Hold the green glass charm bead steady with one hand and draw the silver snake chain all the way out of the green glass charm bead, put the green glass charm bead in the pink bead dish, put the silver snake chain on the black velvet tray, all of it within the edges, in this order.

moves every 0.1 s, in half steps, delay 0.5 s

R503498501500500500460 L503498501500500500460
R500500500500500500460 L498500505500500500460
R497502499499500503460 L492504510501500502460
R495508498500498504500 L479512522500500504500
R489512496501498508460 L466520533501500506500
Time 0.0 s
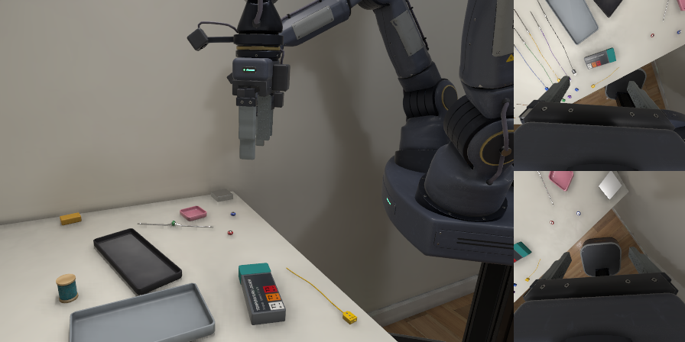C518 R506552480500600500521500598110e575458496 L500533384500600500522500598110e575451377

R481518491500496511460 L452528544501498506460
R475524487502496514460 L441534553501498508460
R469528485501496517464 L433538561502498510460
R466532483500494520500 L433540561502498510467
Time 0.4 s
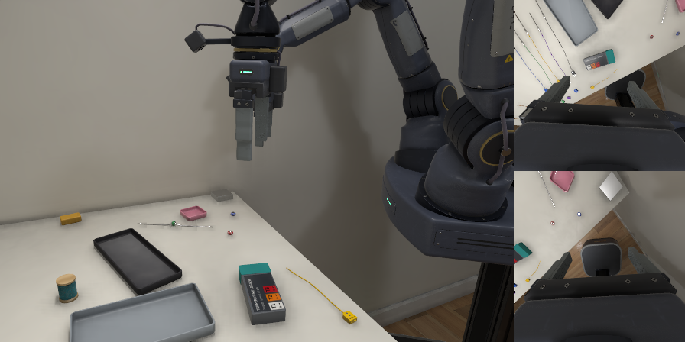C518 R506553480499600500521500598100e574458495 L498534385500600500521500598103e573452377

R463536482501492522500 L432542564500498511500
R460536481502494523500 L431540562500498511500
R460536481502494523500 L432538559502498510500
R460536479502494523500 L431540562502498510500
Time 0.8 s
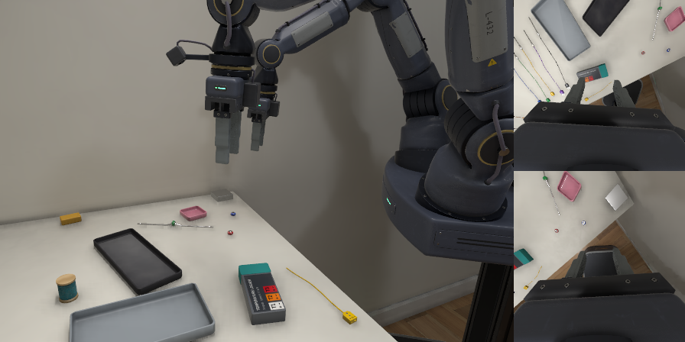C518 R501558477490600501518501598043e573459493 L486541395495600501521500598046e564455380

R460536479502494523500 L430542563502498510500
R460536481504492523500 L431540562500498511500
R460536481504492523500 L433540561501500513500
R461536478502494523500 L432542564503500512500
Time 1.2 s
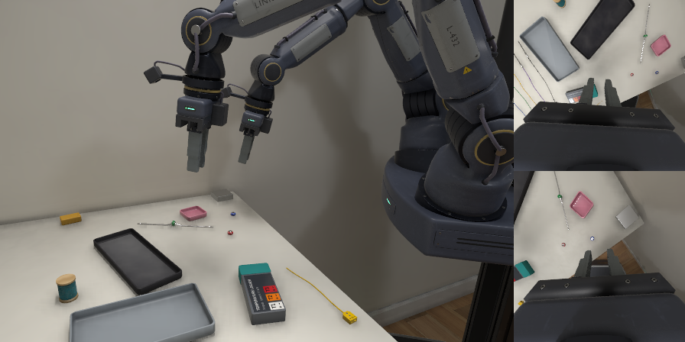C518 R492566473474597501513502599028e569463489 L471550409488599502519500598020e550462387

R461536478502494523500 L435546560502498510500
R463536477502494523500 L438550561500498511500
R466532478501494522500 L442554561500498511500
R470530478500494520500 L447558563503498512500
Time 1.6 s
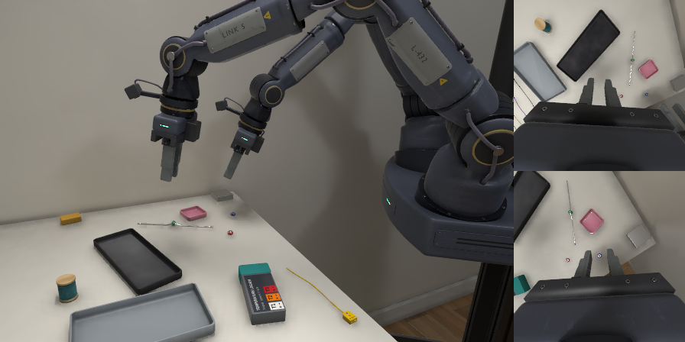C518 R482574468459591502507502600028e565468482 L455560422481598503518500598020e537472396

R475528483501494517500 L456562557503498512500
R480522485502496514500 L465562553500498511500
R485518487500498511500 L474556545
R489516490501498506500 L484546533500500504500
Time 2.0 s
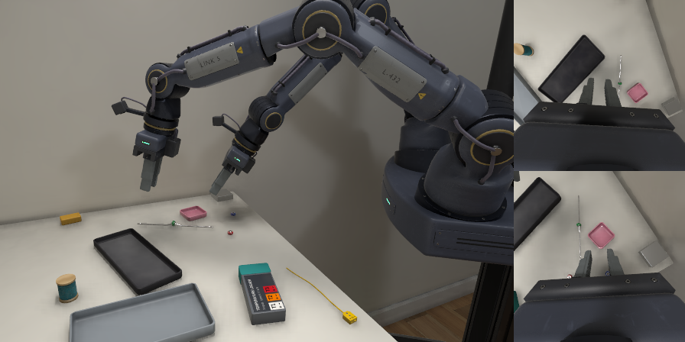C518 R474583463444583501503501600028e561477472 L441571436474597504517500599020e527486407

R492512493 L493534523
R496506495 L496520515
L499510507
R503500501
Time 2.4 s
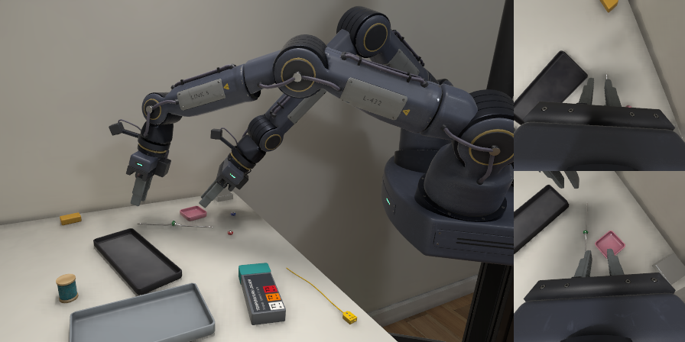C518 R468589459435576499499500600028e560485463 L431585448468595505515500599020e521503417

hold
hold
hold
hold
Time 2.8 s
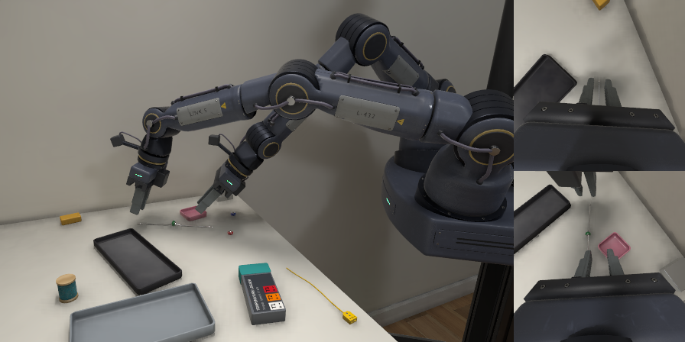C518 R466591457433575499498500600028e559490460 L429592453467594505515500599020e519514422

L505496502
R503496501
L504496500
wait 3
L503504501
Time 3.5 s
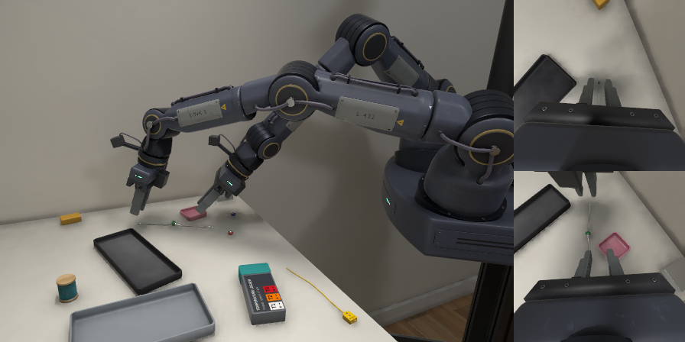C518 R466591457433575499498500600028e559490460 L429592453466594505515500599020e519514423

L503512501501502502500
L503522501501504502500
L500526500500504500500
L503526501
L503516501
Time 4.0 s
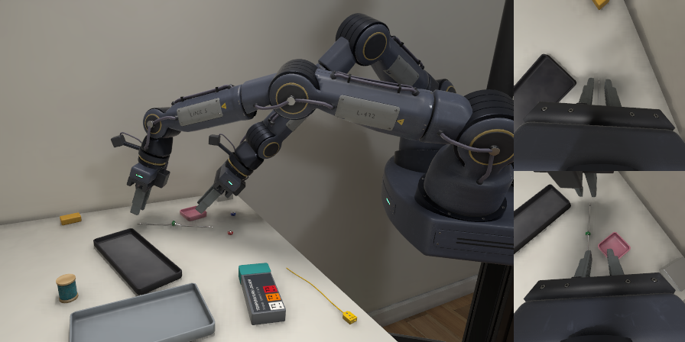C518 R466591458433575499498500600028e559490460 L429592453466594505515500599020e519514422

L503510501
L503506501
hold
hold
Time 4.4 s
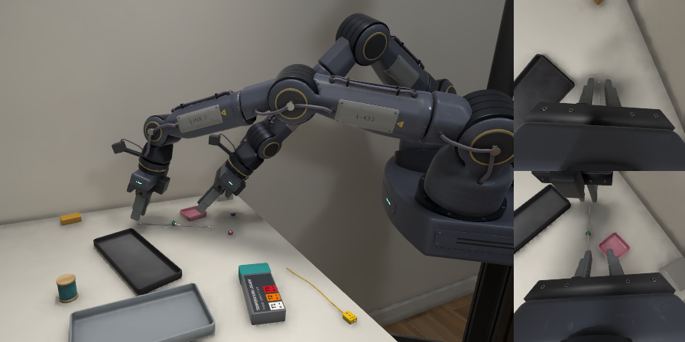C518 R466591458433575499498500600028e559490460 L429596453466594506517500598020e519517422

L503498501500500500480
hold
L504498500
hold
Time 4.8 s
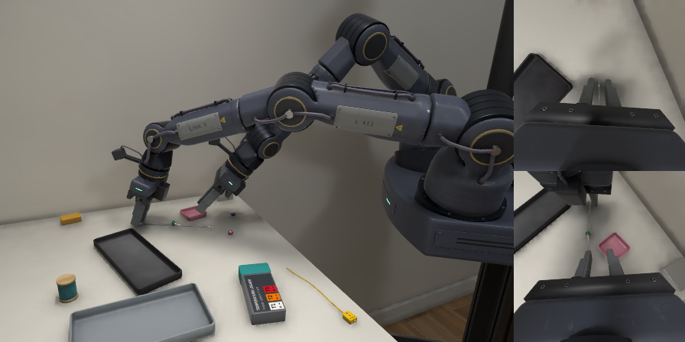C518 R466591458433575499498500600028e559490460 L429600453466594506517500598020e519520423

hold
hold
hold
hold
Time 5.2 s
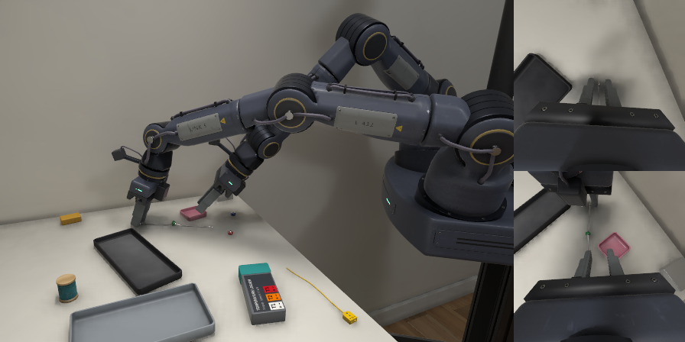C518 R466591458433575499498500600028e559490460 L429600453466594506517500598020e519520423

L503498501504506500500
R499500498 L503496501510512502500
R494500496 L504496500514516502500
R491498495 L504494500517520503500
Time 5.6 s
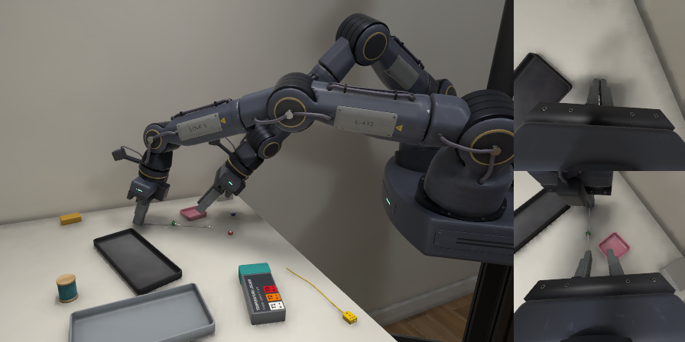C518 R466591458433575499498500600028e559490460 L429600453466594506517500598002e519520423

R488500492 L504496500520524504500
R482500490 L505494502521526504500
R479500488 L503492501521526504500
R475504487 L503492503521526504500
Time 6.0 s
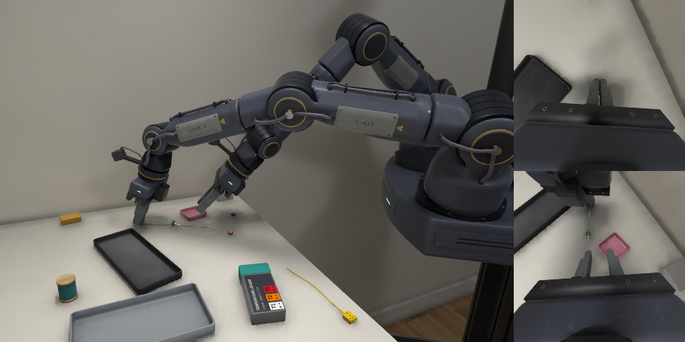C518 R466591457433575499498500600028e559490460 L429600453466594511522497598002e518519420

R472506486499500503500 L505494502521524504500
R471508485 L505494502520522504500
R479510488 L504494500514518502500
R488510492 L503494503512514501500
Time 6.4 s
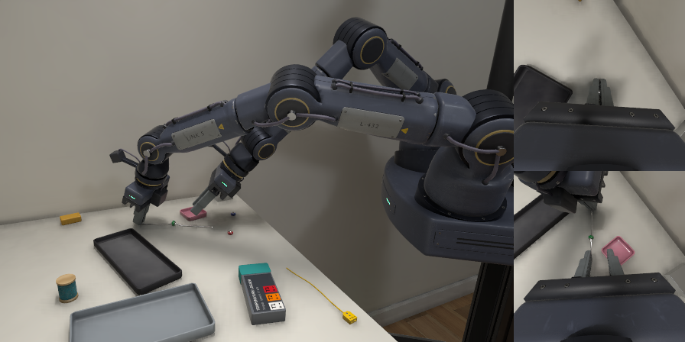C518 R463591455433575499498500600028e557492460 L429599453468590529538484591002e517517410

R494504496
hold
hold
L504498500
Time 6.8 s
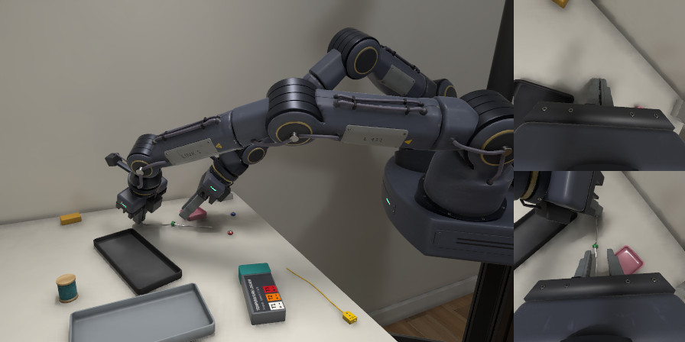C518 R456593452433574499498500600028e555498460 L430598453472583549555472579002e516522401

hold
hold
hold
hold
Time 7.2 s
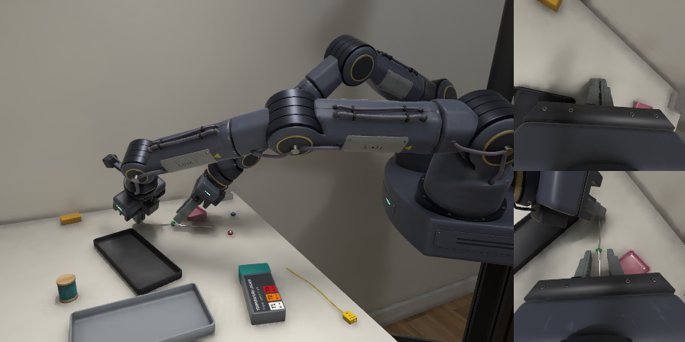C518 R454595451433574499498500600028e553501460 L430597453475580555560468574002e516526400

hold
hold
hold
hold
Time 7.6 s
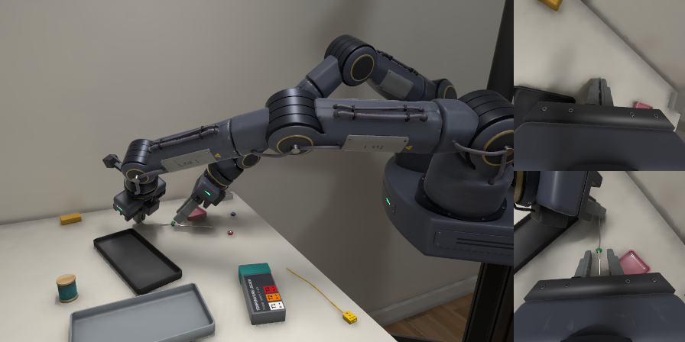C518 R454595451433574499498500600028e553501460 L430597453475580555560468574002e516525400

hold
hold
hold
hold
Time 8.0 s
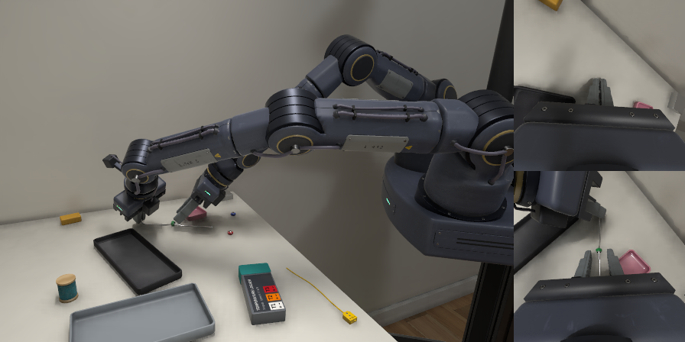C518 R454595451433574499498500600028e553501460 L430597453475580555560468574002e516525400

hold
hold
hold
hold
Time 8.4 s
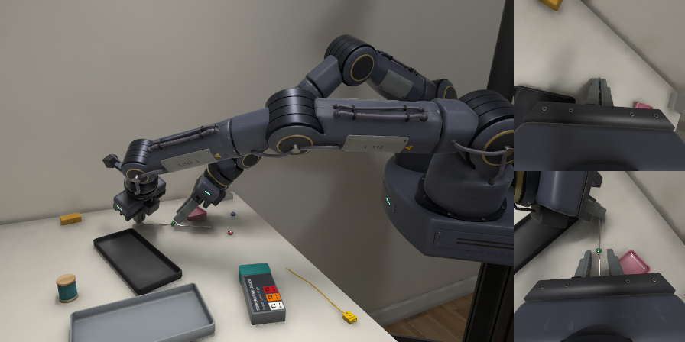C518 R454595451433574499498500600028e553501460 L430597453475580555560468574002e516525400

hold
hold
hold
hold
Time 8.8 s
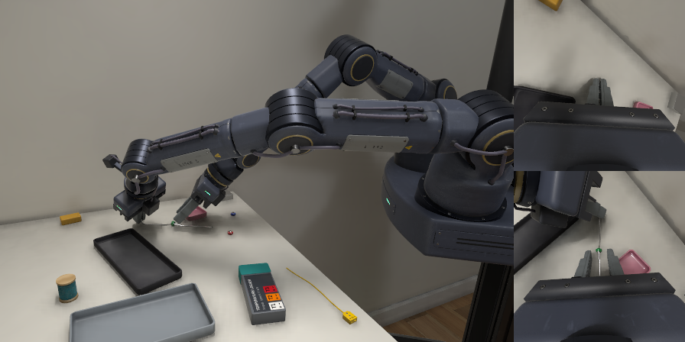C518 R454595451433574499498500600028e553501460 L430597453475580555560468574002e516525400

hold
hold
hold
hold
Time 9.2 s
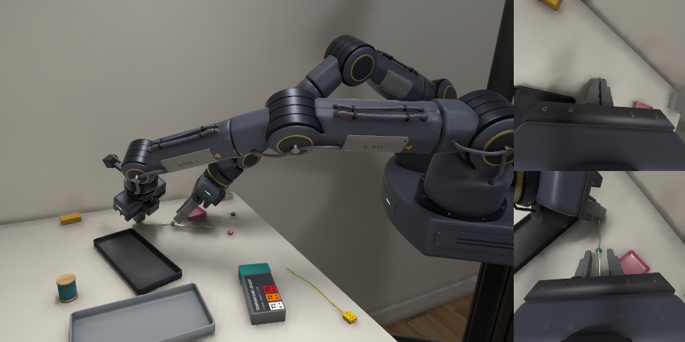C518 R454595451433574499498500600028e553501460 L430597453475580555560468574002e516525400

hold
hold
hold
hold
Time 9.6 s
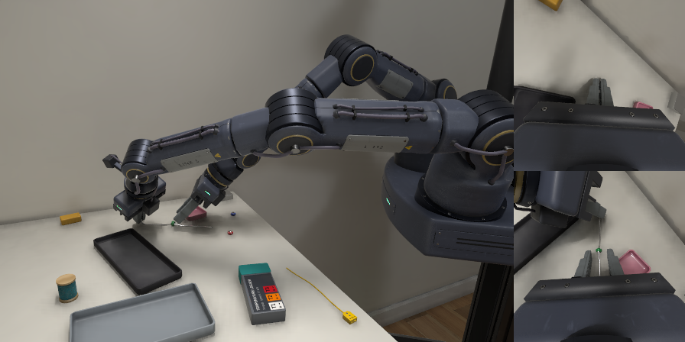C518 R454595451433574499498500600028e553501460 L430597453475580555560468574002e516525400

hold
hold
hold
hold
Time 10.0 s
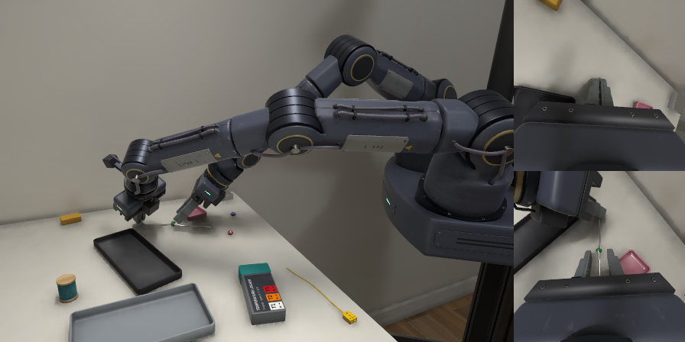C518 R454595451433574499498500600028e553501460 L430597453475580555560468574002e516525400

hold
hold
hold
hold
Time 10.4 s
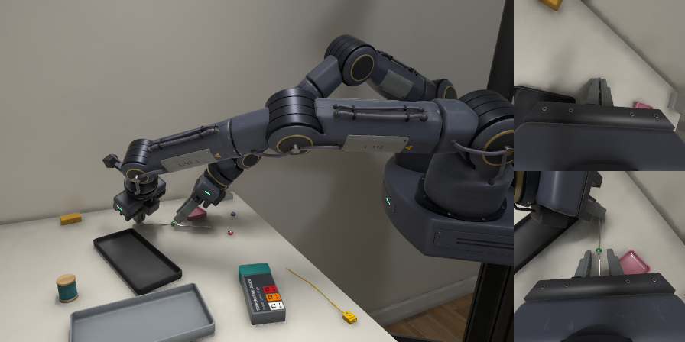C518 R454595451433574499498500600028e553501460 L430597453475580555560468574002e516525400

hold
hold
hold
hold
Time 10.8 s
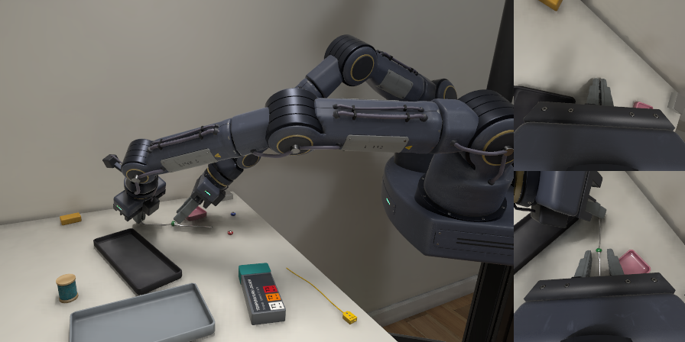C518 R454595451433574499498500600028e553501460 L430597453475580555560468574002e516525400

hold
hold
hold
R496502500
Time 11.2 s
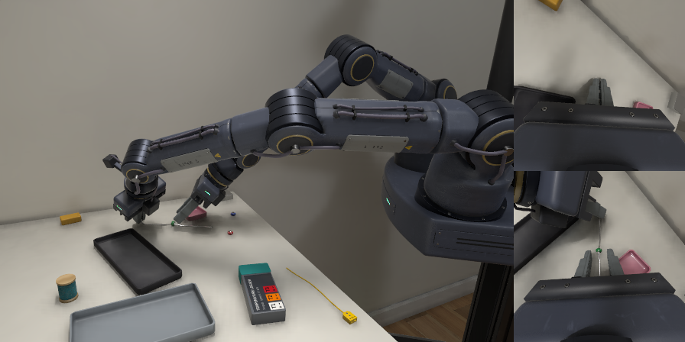C518 R454595451433574499498500600028e553501460 L430597453475580555560468574002e516525400

R489506500
R487510501
R487512499499498498500
R491512500
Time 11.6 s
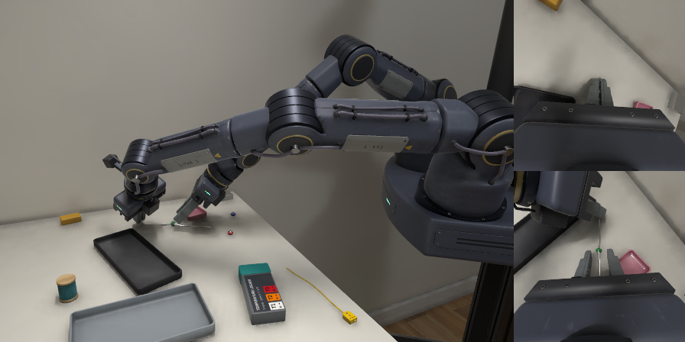C518 R454595451433574499498500600028e553501460 L430597453475580555560468574002e516525400

R495506502500500500500
hold
hold
R503498501501500502481
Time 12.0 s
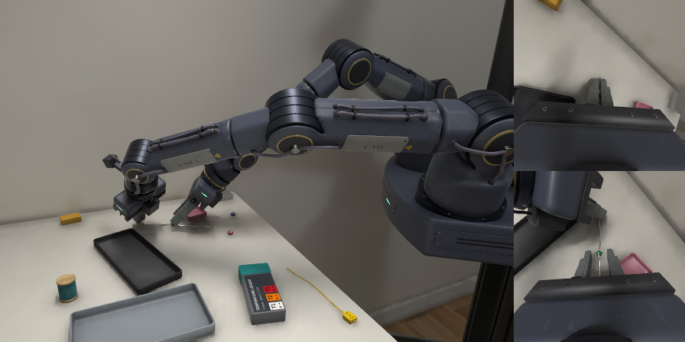C518 R452596451433574499498500600028e552503461 L430597453475580555560468574002e516525400

hold
R503498501500500500500
hold
hold
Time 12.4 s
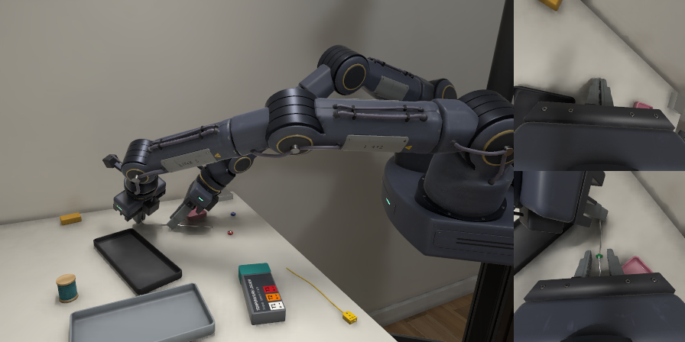C518 R450598450433575498498500600028e550506462 L430597453475580555560468574002e516525400

hold
hold
R503498501500500500496
hold
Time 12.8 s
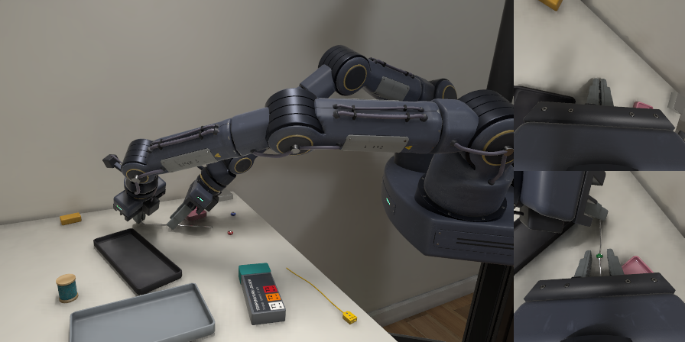C518 R450598450433574499498500600026e550506462 L430597453475580555560468574002e516525400

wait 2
L501496502499500503500
L496494502500500504500
L492490501500500509500
L486486502499500513500
L479480503498498516500
L473476503498496521500
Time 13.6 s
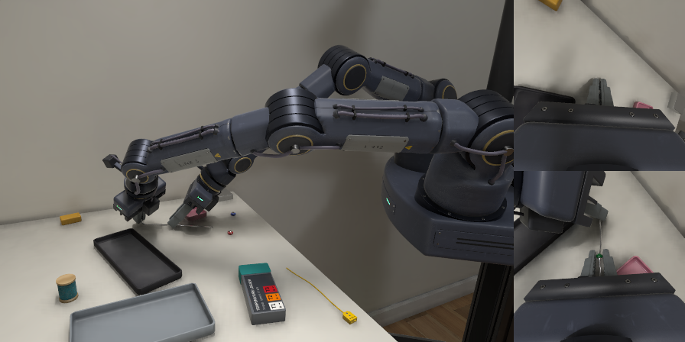C518 R450598450433574499498500600013e550506462 L430597453475580554560468574002e516525400

L467472504496496526500
L461468502496498530500
L460466503497498532500
L460466503497496532500
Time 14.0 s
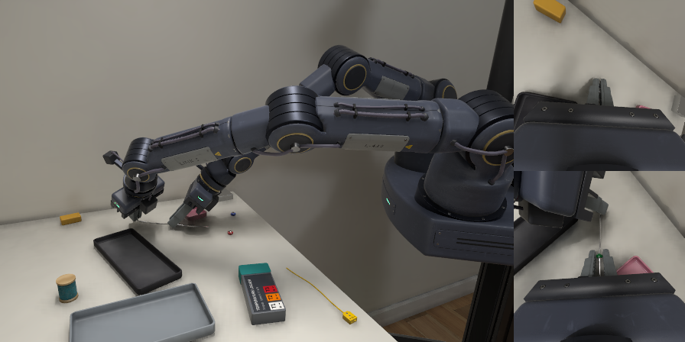C518 R450598450433574499498500600013e550506462 L427595453469578554562473574002e516524399

L460466503497496532500
L462470504498496529500
L470476502498498525500
L477480502498498521500
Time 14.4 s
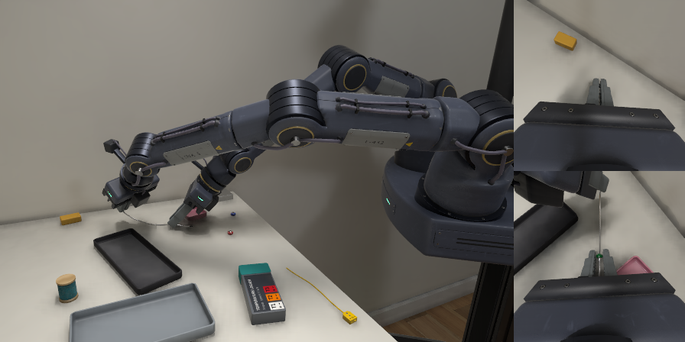C518 R450598450433574499498500600013e550506462 L418590454453572552564487576002e516522399

L485486500499498513500
L492490501499498507500
hold
hold
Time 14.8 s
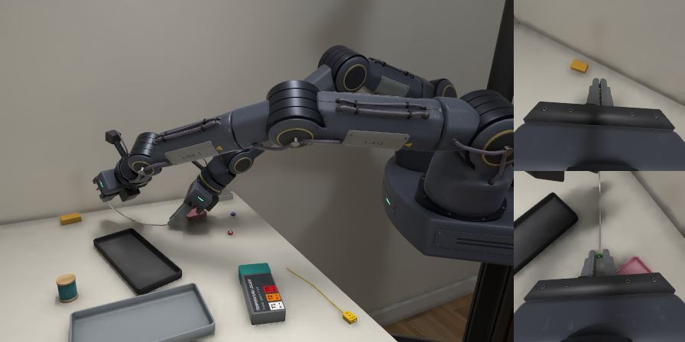C518 R450598450433574499498500600013e550506462 L409583454437560549563503577002e516522399

hold
hold
hold
hold
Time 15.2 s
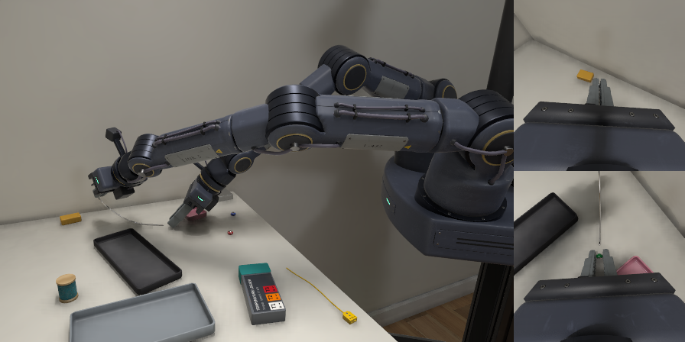C518 R450598450433574499498500600013e550506462 L406581454431555548562509578002e516524400

R503488501 L505490502
R503480501500498500500 L509480500497500497500
R503472501501492497500 L517464499492500493500
R504470505502486495500 L523450498491498489500
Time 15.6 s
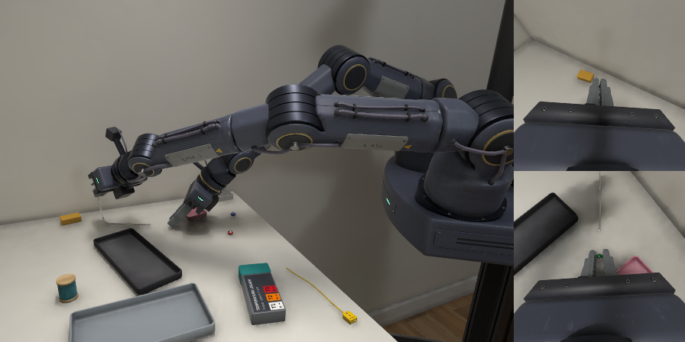C518 R450598450433574499498500600013e550506462 L406581454431555548562509578002e516524400

R511468510501476493500 L529434496487496486500
R516472517502470490500 L533422491484494483500
R520480526502468490500 L537414481480494480500
R523492531501466488500 L541418468480496480500
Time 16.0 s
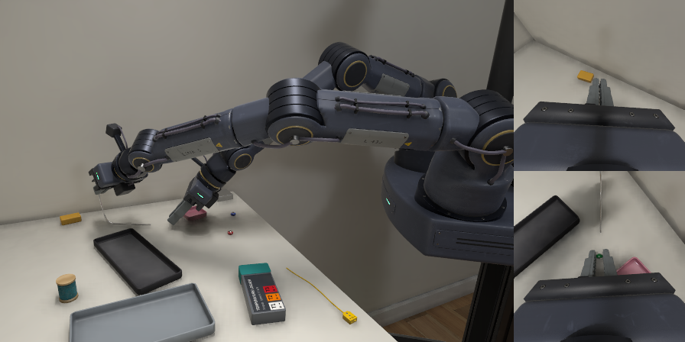C518 R450596450434575498496500600013e551504463 L407578454432557547562509578002e516521400

R525498535503466488500 L540432453480496480500
R525500535504468489500 L536452440482496480500
R524502533502470490500 L532468435484496483500
R521502528501474493500 L525486438487496486500
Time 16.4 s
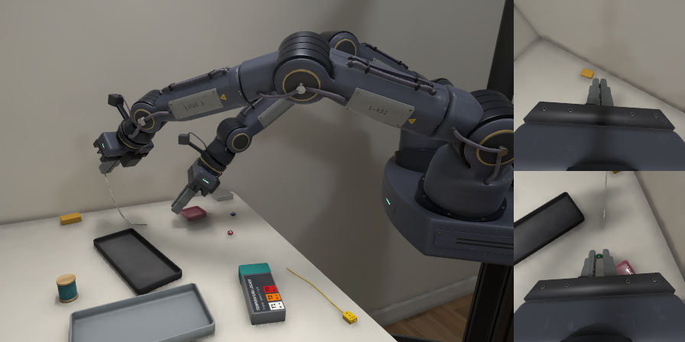C518 R452590453440579488478498597013e548496476 L413564453438568538560511579002e519503403

R520502524501478493500 L520494447488496488500
R515500518502484495500 L515498460491498491500
R510500513501490497500 L510500474495498494500
R508500507501494497500 L505500482497500497500
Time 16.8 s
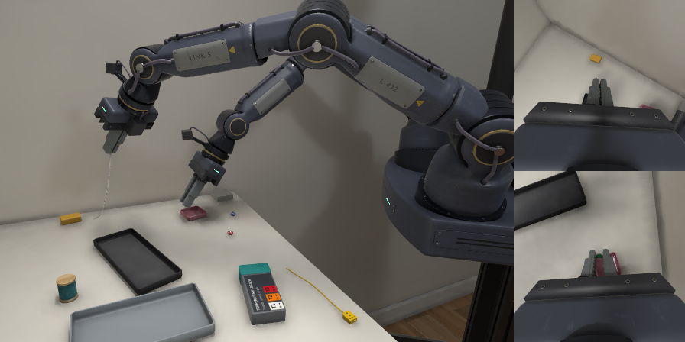C518 R457590460451584476454499589013e545494497 L420550441447581526559513579002e525489403

L504498494497500499500
hold
hold
L503498501
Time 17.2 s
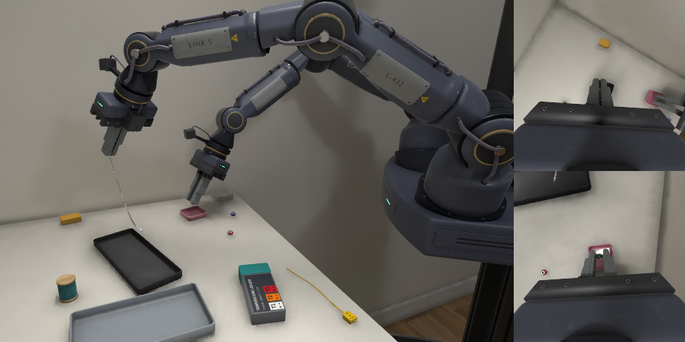C518 R460590465459586471442500581013e544496509 L424550431454587518559515580002e527486400

hold
hold
R503506501
R503514501
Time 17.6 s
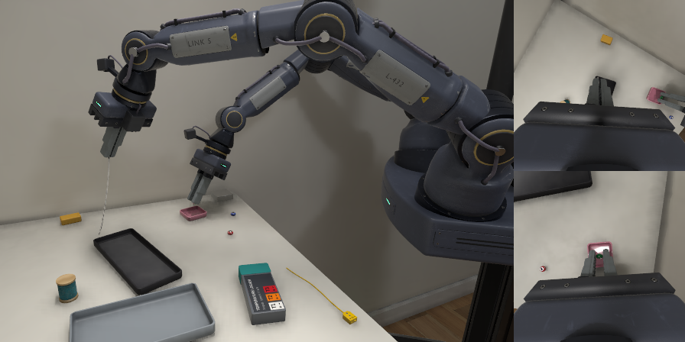C518 R461591465460587470440500580013e544496511 L424550429454587517559515580002e527486400

R501522502
R503526501
R503522501
R503512501499500503510
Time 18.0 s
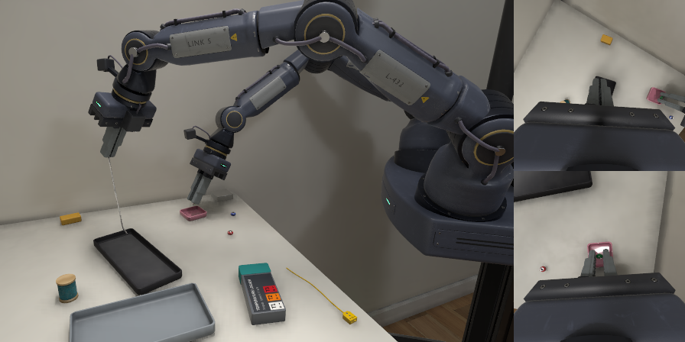C518 R461591465460587470440500580013e544496511 L424550429454587517559515580002e527486400

R503504501498500501506
R503500503500500500500
hold
hold
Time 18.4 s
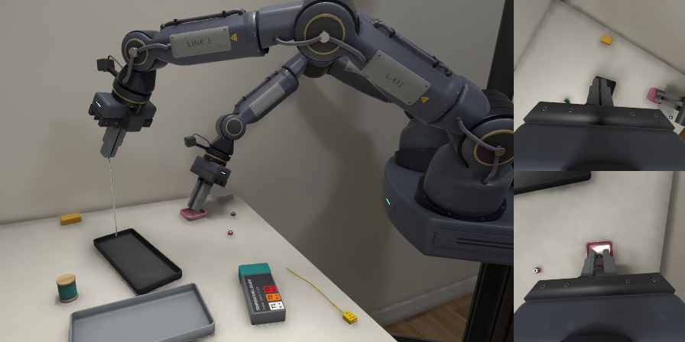C518 R461596465460587470440500580013e543500511 L424550429454587517559515580002e527486400

hold
hold
hold
hold
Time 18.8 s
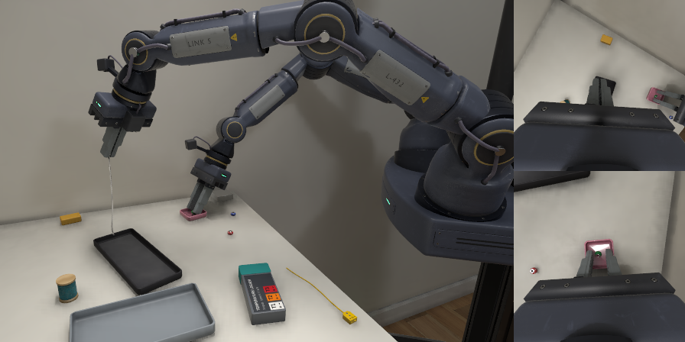C518 R461597466460586470440500580023e543501511 L424550429454587517559515580002e527486400

hold
hold
hold
hold
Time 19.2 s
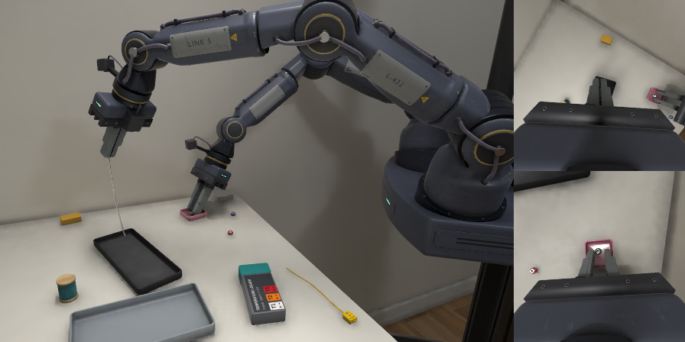C518 R461597466460586470440500580019e543501511 L424550429454587517559515580002e527486400

hold
hold
hold
hold
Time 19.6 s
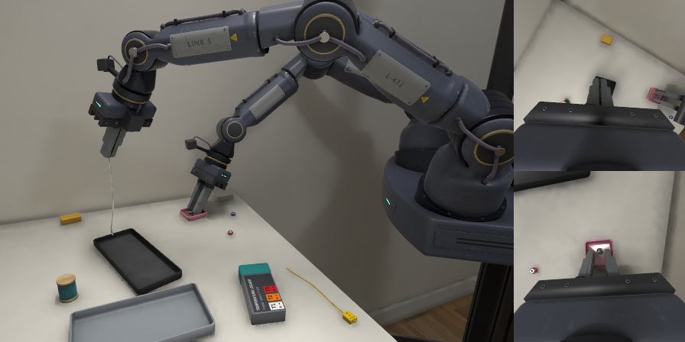C518 R461597466460586470440500580019e543501511 L424550429454587517559515580002e527486400

hold
hold
hold
hold
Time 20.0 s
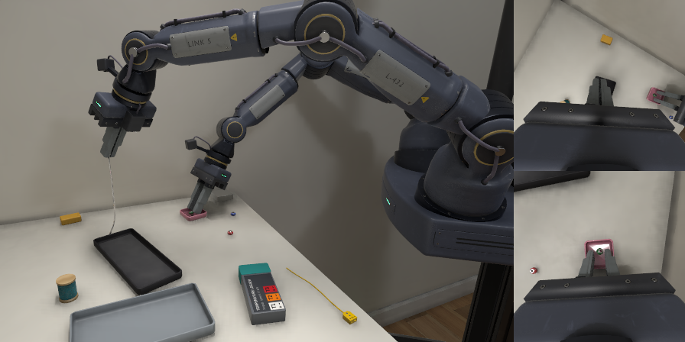C518 R461597466460586470440500580019e543501511 L424550429454587517559515580002e527486400

hold
hold
hold
hold
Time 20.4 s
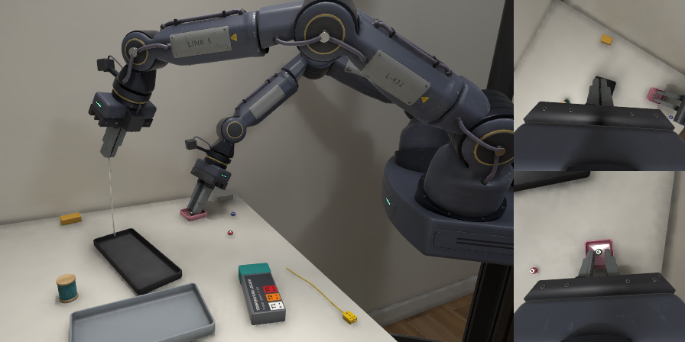C518 R461597466460586470440500580019e543501511 L424550429454587517559515580002e527486400

hold
hold
hold
hold
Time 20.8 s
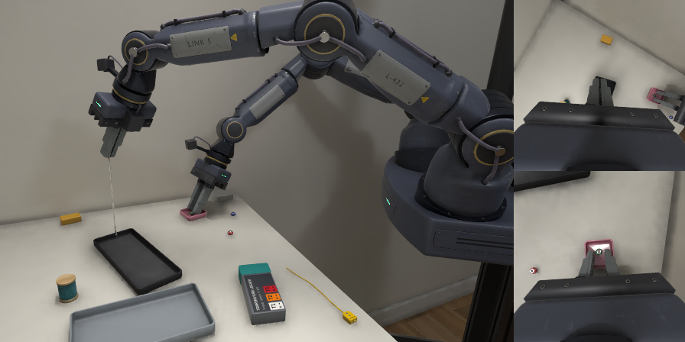C518 R461597466460586470440500580019e543501511 L424550429454587517559515580002e527486400

hold
hold
hold
hold
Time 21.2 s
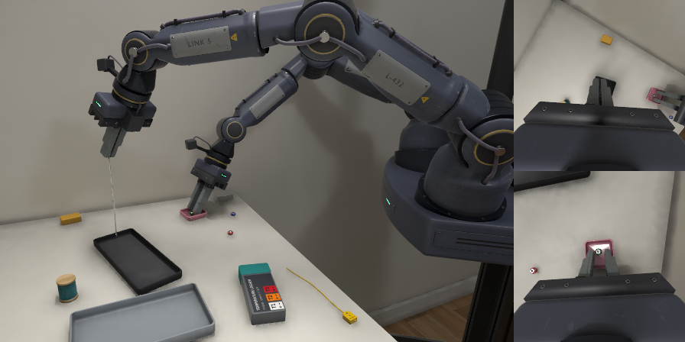C518 R461597466460586470440500580019e543501511 L424550429454587517559515580002e527486400

hold
hold
hold
hold
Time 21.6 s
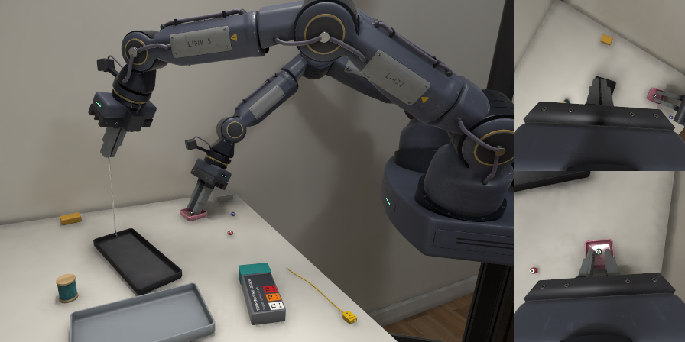C518 R461597466460586470440500580019e543501511 L424550429454587517559515580002e527486400

hold
hold
hold
R502488499 L504506498
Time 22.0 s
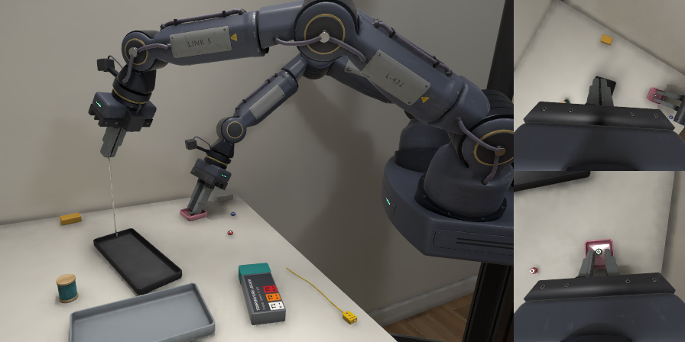C518 R461597466460586470440500580019e543501511 L424550429454587517559515580002e527486400

R503474501500500500531 L505514496499500498500
R507452501 L511528491499500494500
R515436504 L519540483499500492500
R535430509 L529552472499500492500
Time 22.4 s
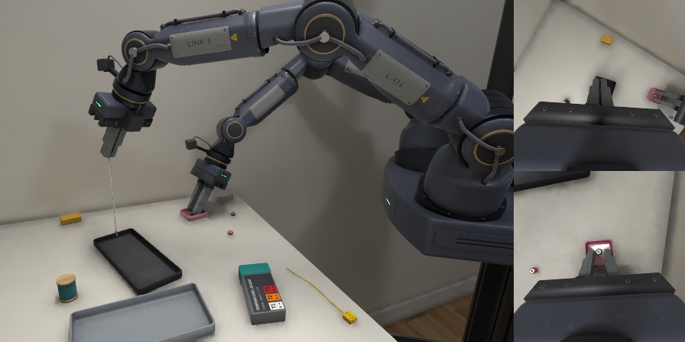C518 R461597466460586470440500580019e543501511 L424550429454587517559515580002e527486400

R553432516 L536556462498500490500
R554442517 L541558455499500487500e500510465
R546458514 L543558454499500487500e499510463
R534472511 L546562451498500486500
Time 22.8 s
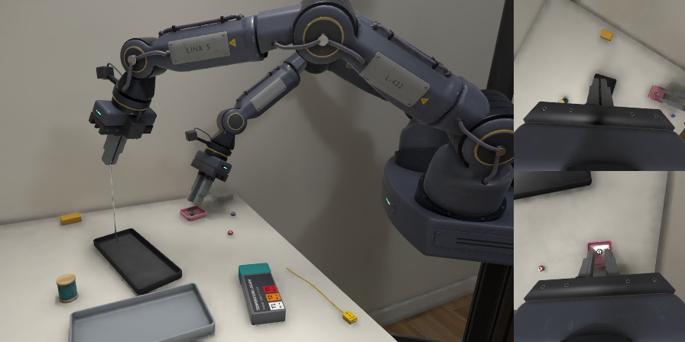C518 R462590466460586470440500580019e544497511 L425555428457589517559513580002e526488399

R520482506 L545560453498500486500
R511492504 L543562454499500487500
L543562454499500487500
L540562458497500488500
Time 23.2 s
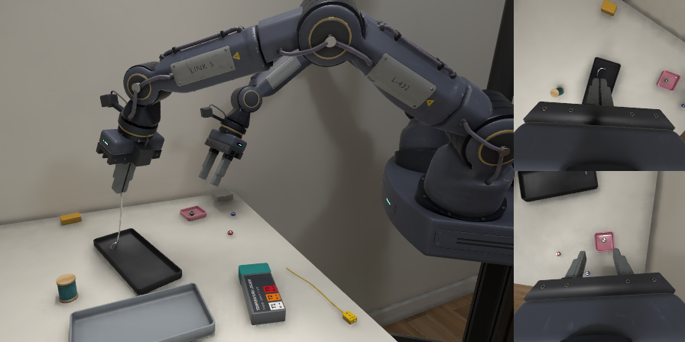C518 R472577469459586470441500580050e552482515 L433568419465592516560510579002e526488394

L535558465497500488500
L526550475498500490500
L518540485499500494500
L510528493498500496500
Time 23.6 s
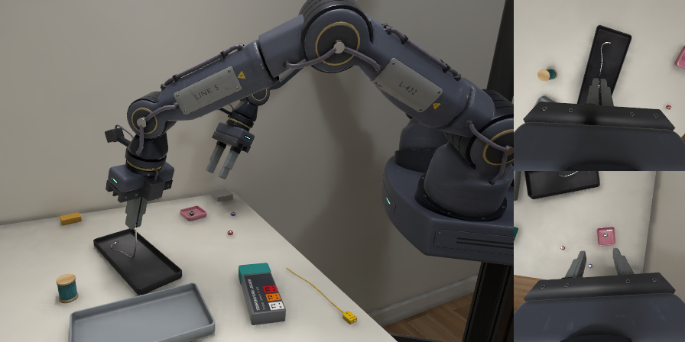C518 R475573470460586470441500580050e556477517 L442582408474595515561504579002e527490386

L505516498499500498511
hold
L503500501
hold
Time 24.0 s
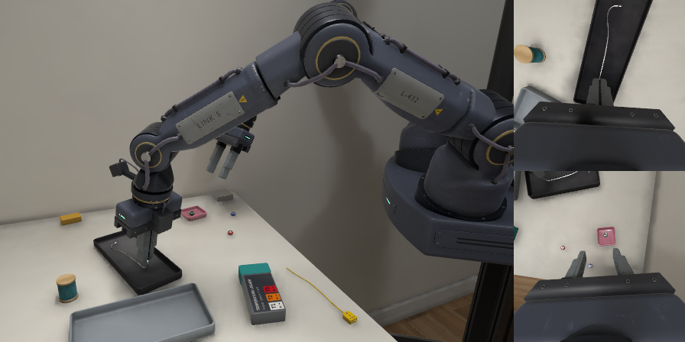C518 R475573470460586470441500580050e556477517 L448594401482598513561501579002e525495383

hold
hold
hold
hold
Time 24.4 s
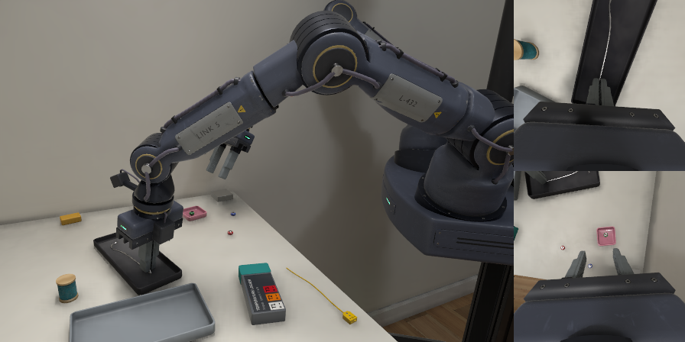C518 R475573470460586470440500580050e556477517 L449598400483598513561500579002e524497382

hold
hold
L500496500
hold
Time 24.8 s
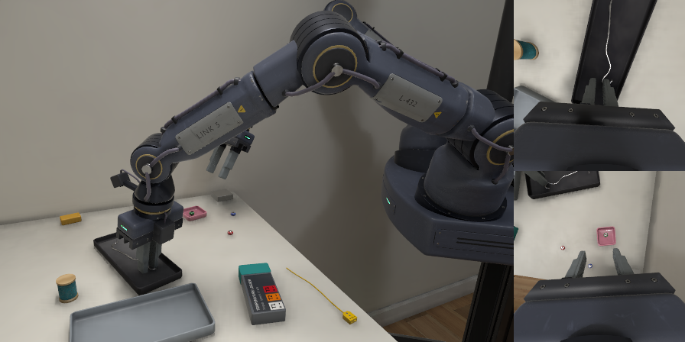C518 R475574470460586470440500580050e556477517 L449598401483598513561500579013e524497382

L501498502
hold
hold
hold
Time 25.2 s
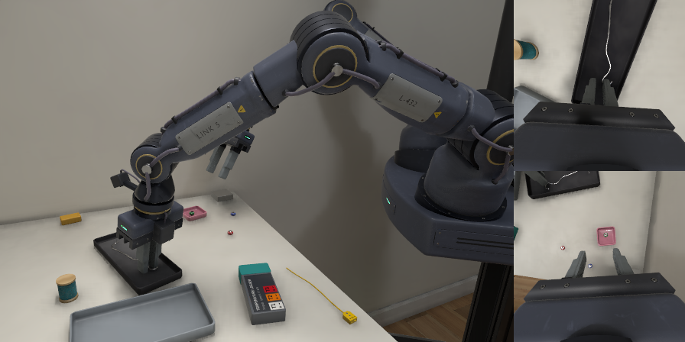C518 R475573470460586470440500580050e556477517 L449598401483598513561500579013e524497382

hold
L503488501
L503476501
L505458502
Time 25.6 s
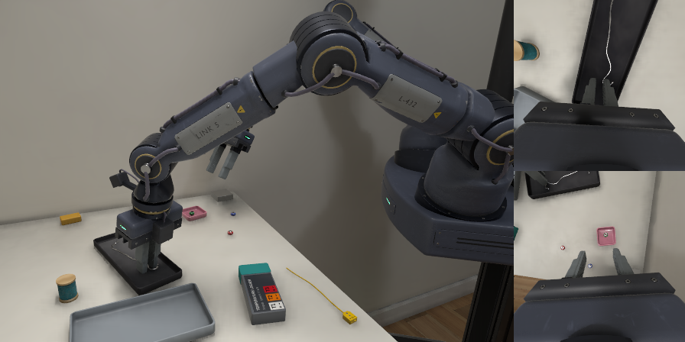C518 R475574470460586470441500580050e556477517 L449598401483598513561500579013e524497382

L509442500500500500537
L520430500
L530428499
L535436500
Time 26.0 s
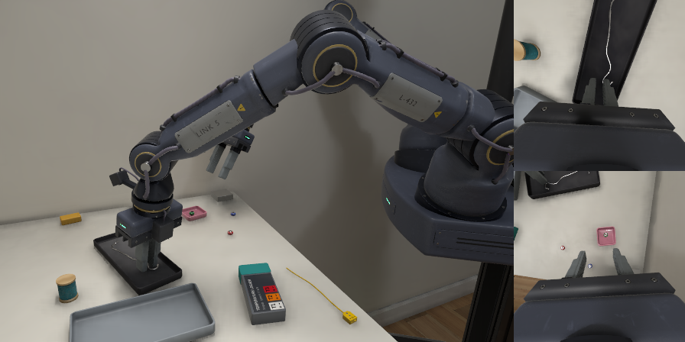C518 R475574470460586470441500580050e556477517 L449596400483598513561500579013e524497382

L532452499
L523468498
L515480500
L510490502
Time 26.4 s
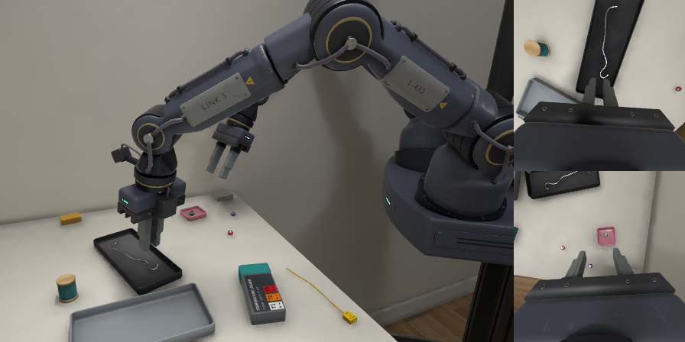C518 R475574470460586470440500580050e556477517 L452584400483598513561500579014e528489382

L503494501
hold
hold
hold
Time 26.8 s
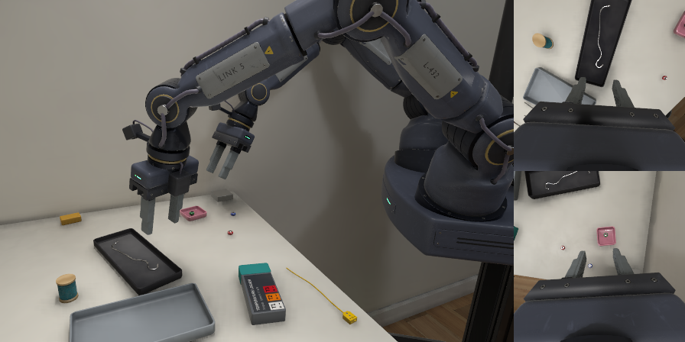C518 R475573470460586470440500580050e556477517 L457575400483598513561500579050e535479380

hold
hold
hold
hold
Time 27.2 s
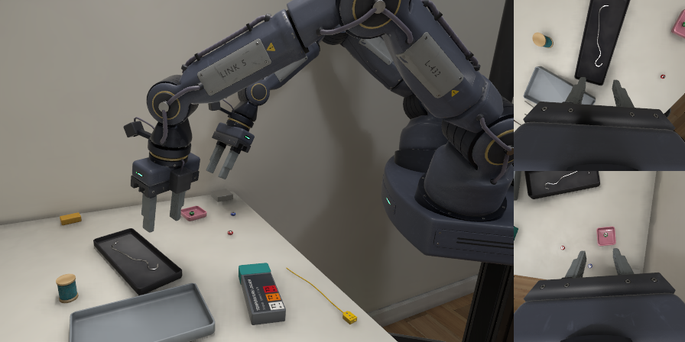C518 R475574470460586470441500580050e556477517 L458574400483598513561500579050e536478380

hold
hold
hold
hold
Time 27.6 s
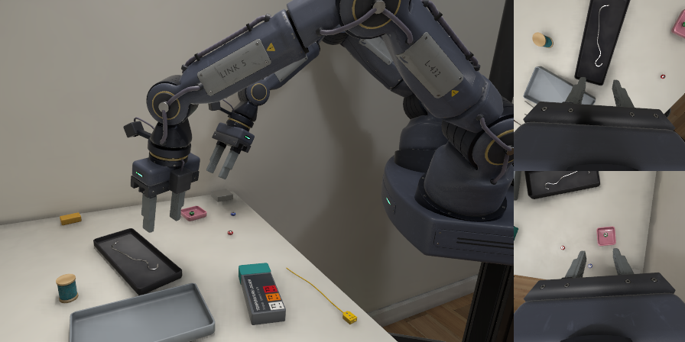C518 R475574470460586470440500580050e556477517 L458574400483598513561500579050e535478380

hold
hold
hold
hold
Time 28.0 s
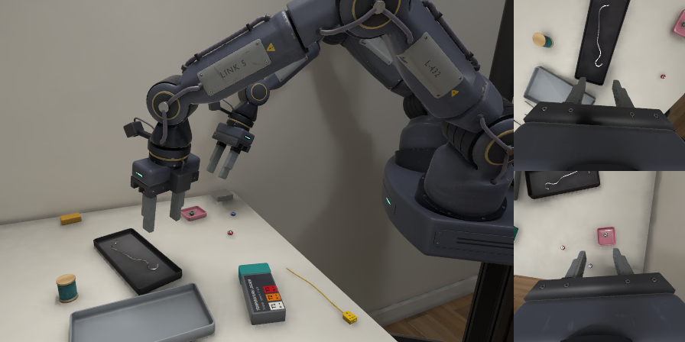C518 R475573470460586470440500580050e556477517 L458574400483598513561500579050e535478380

done
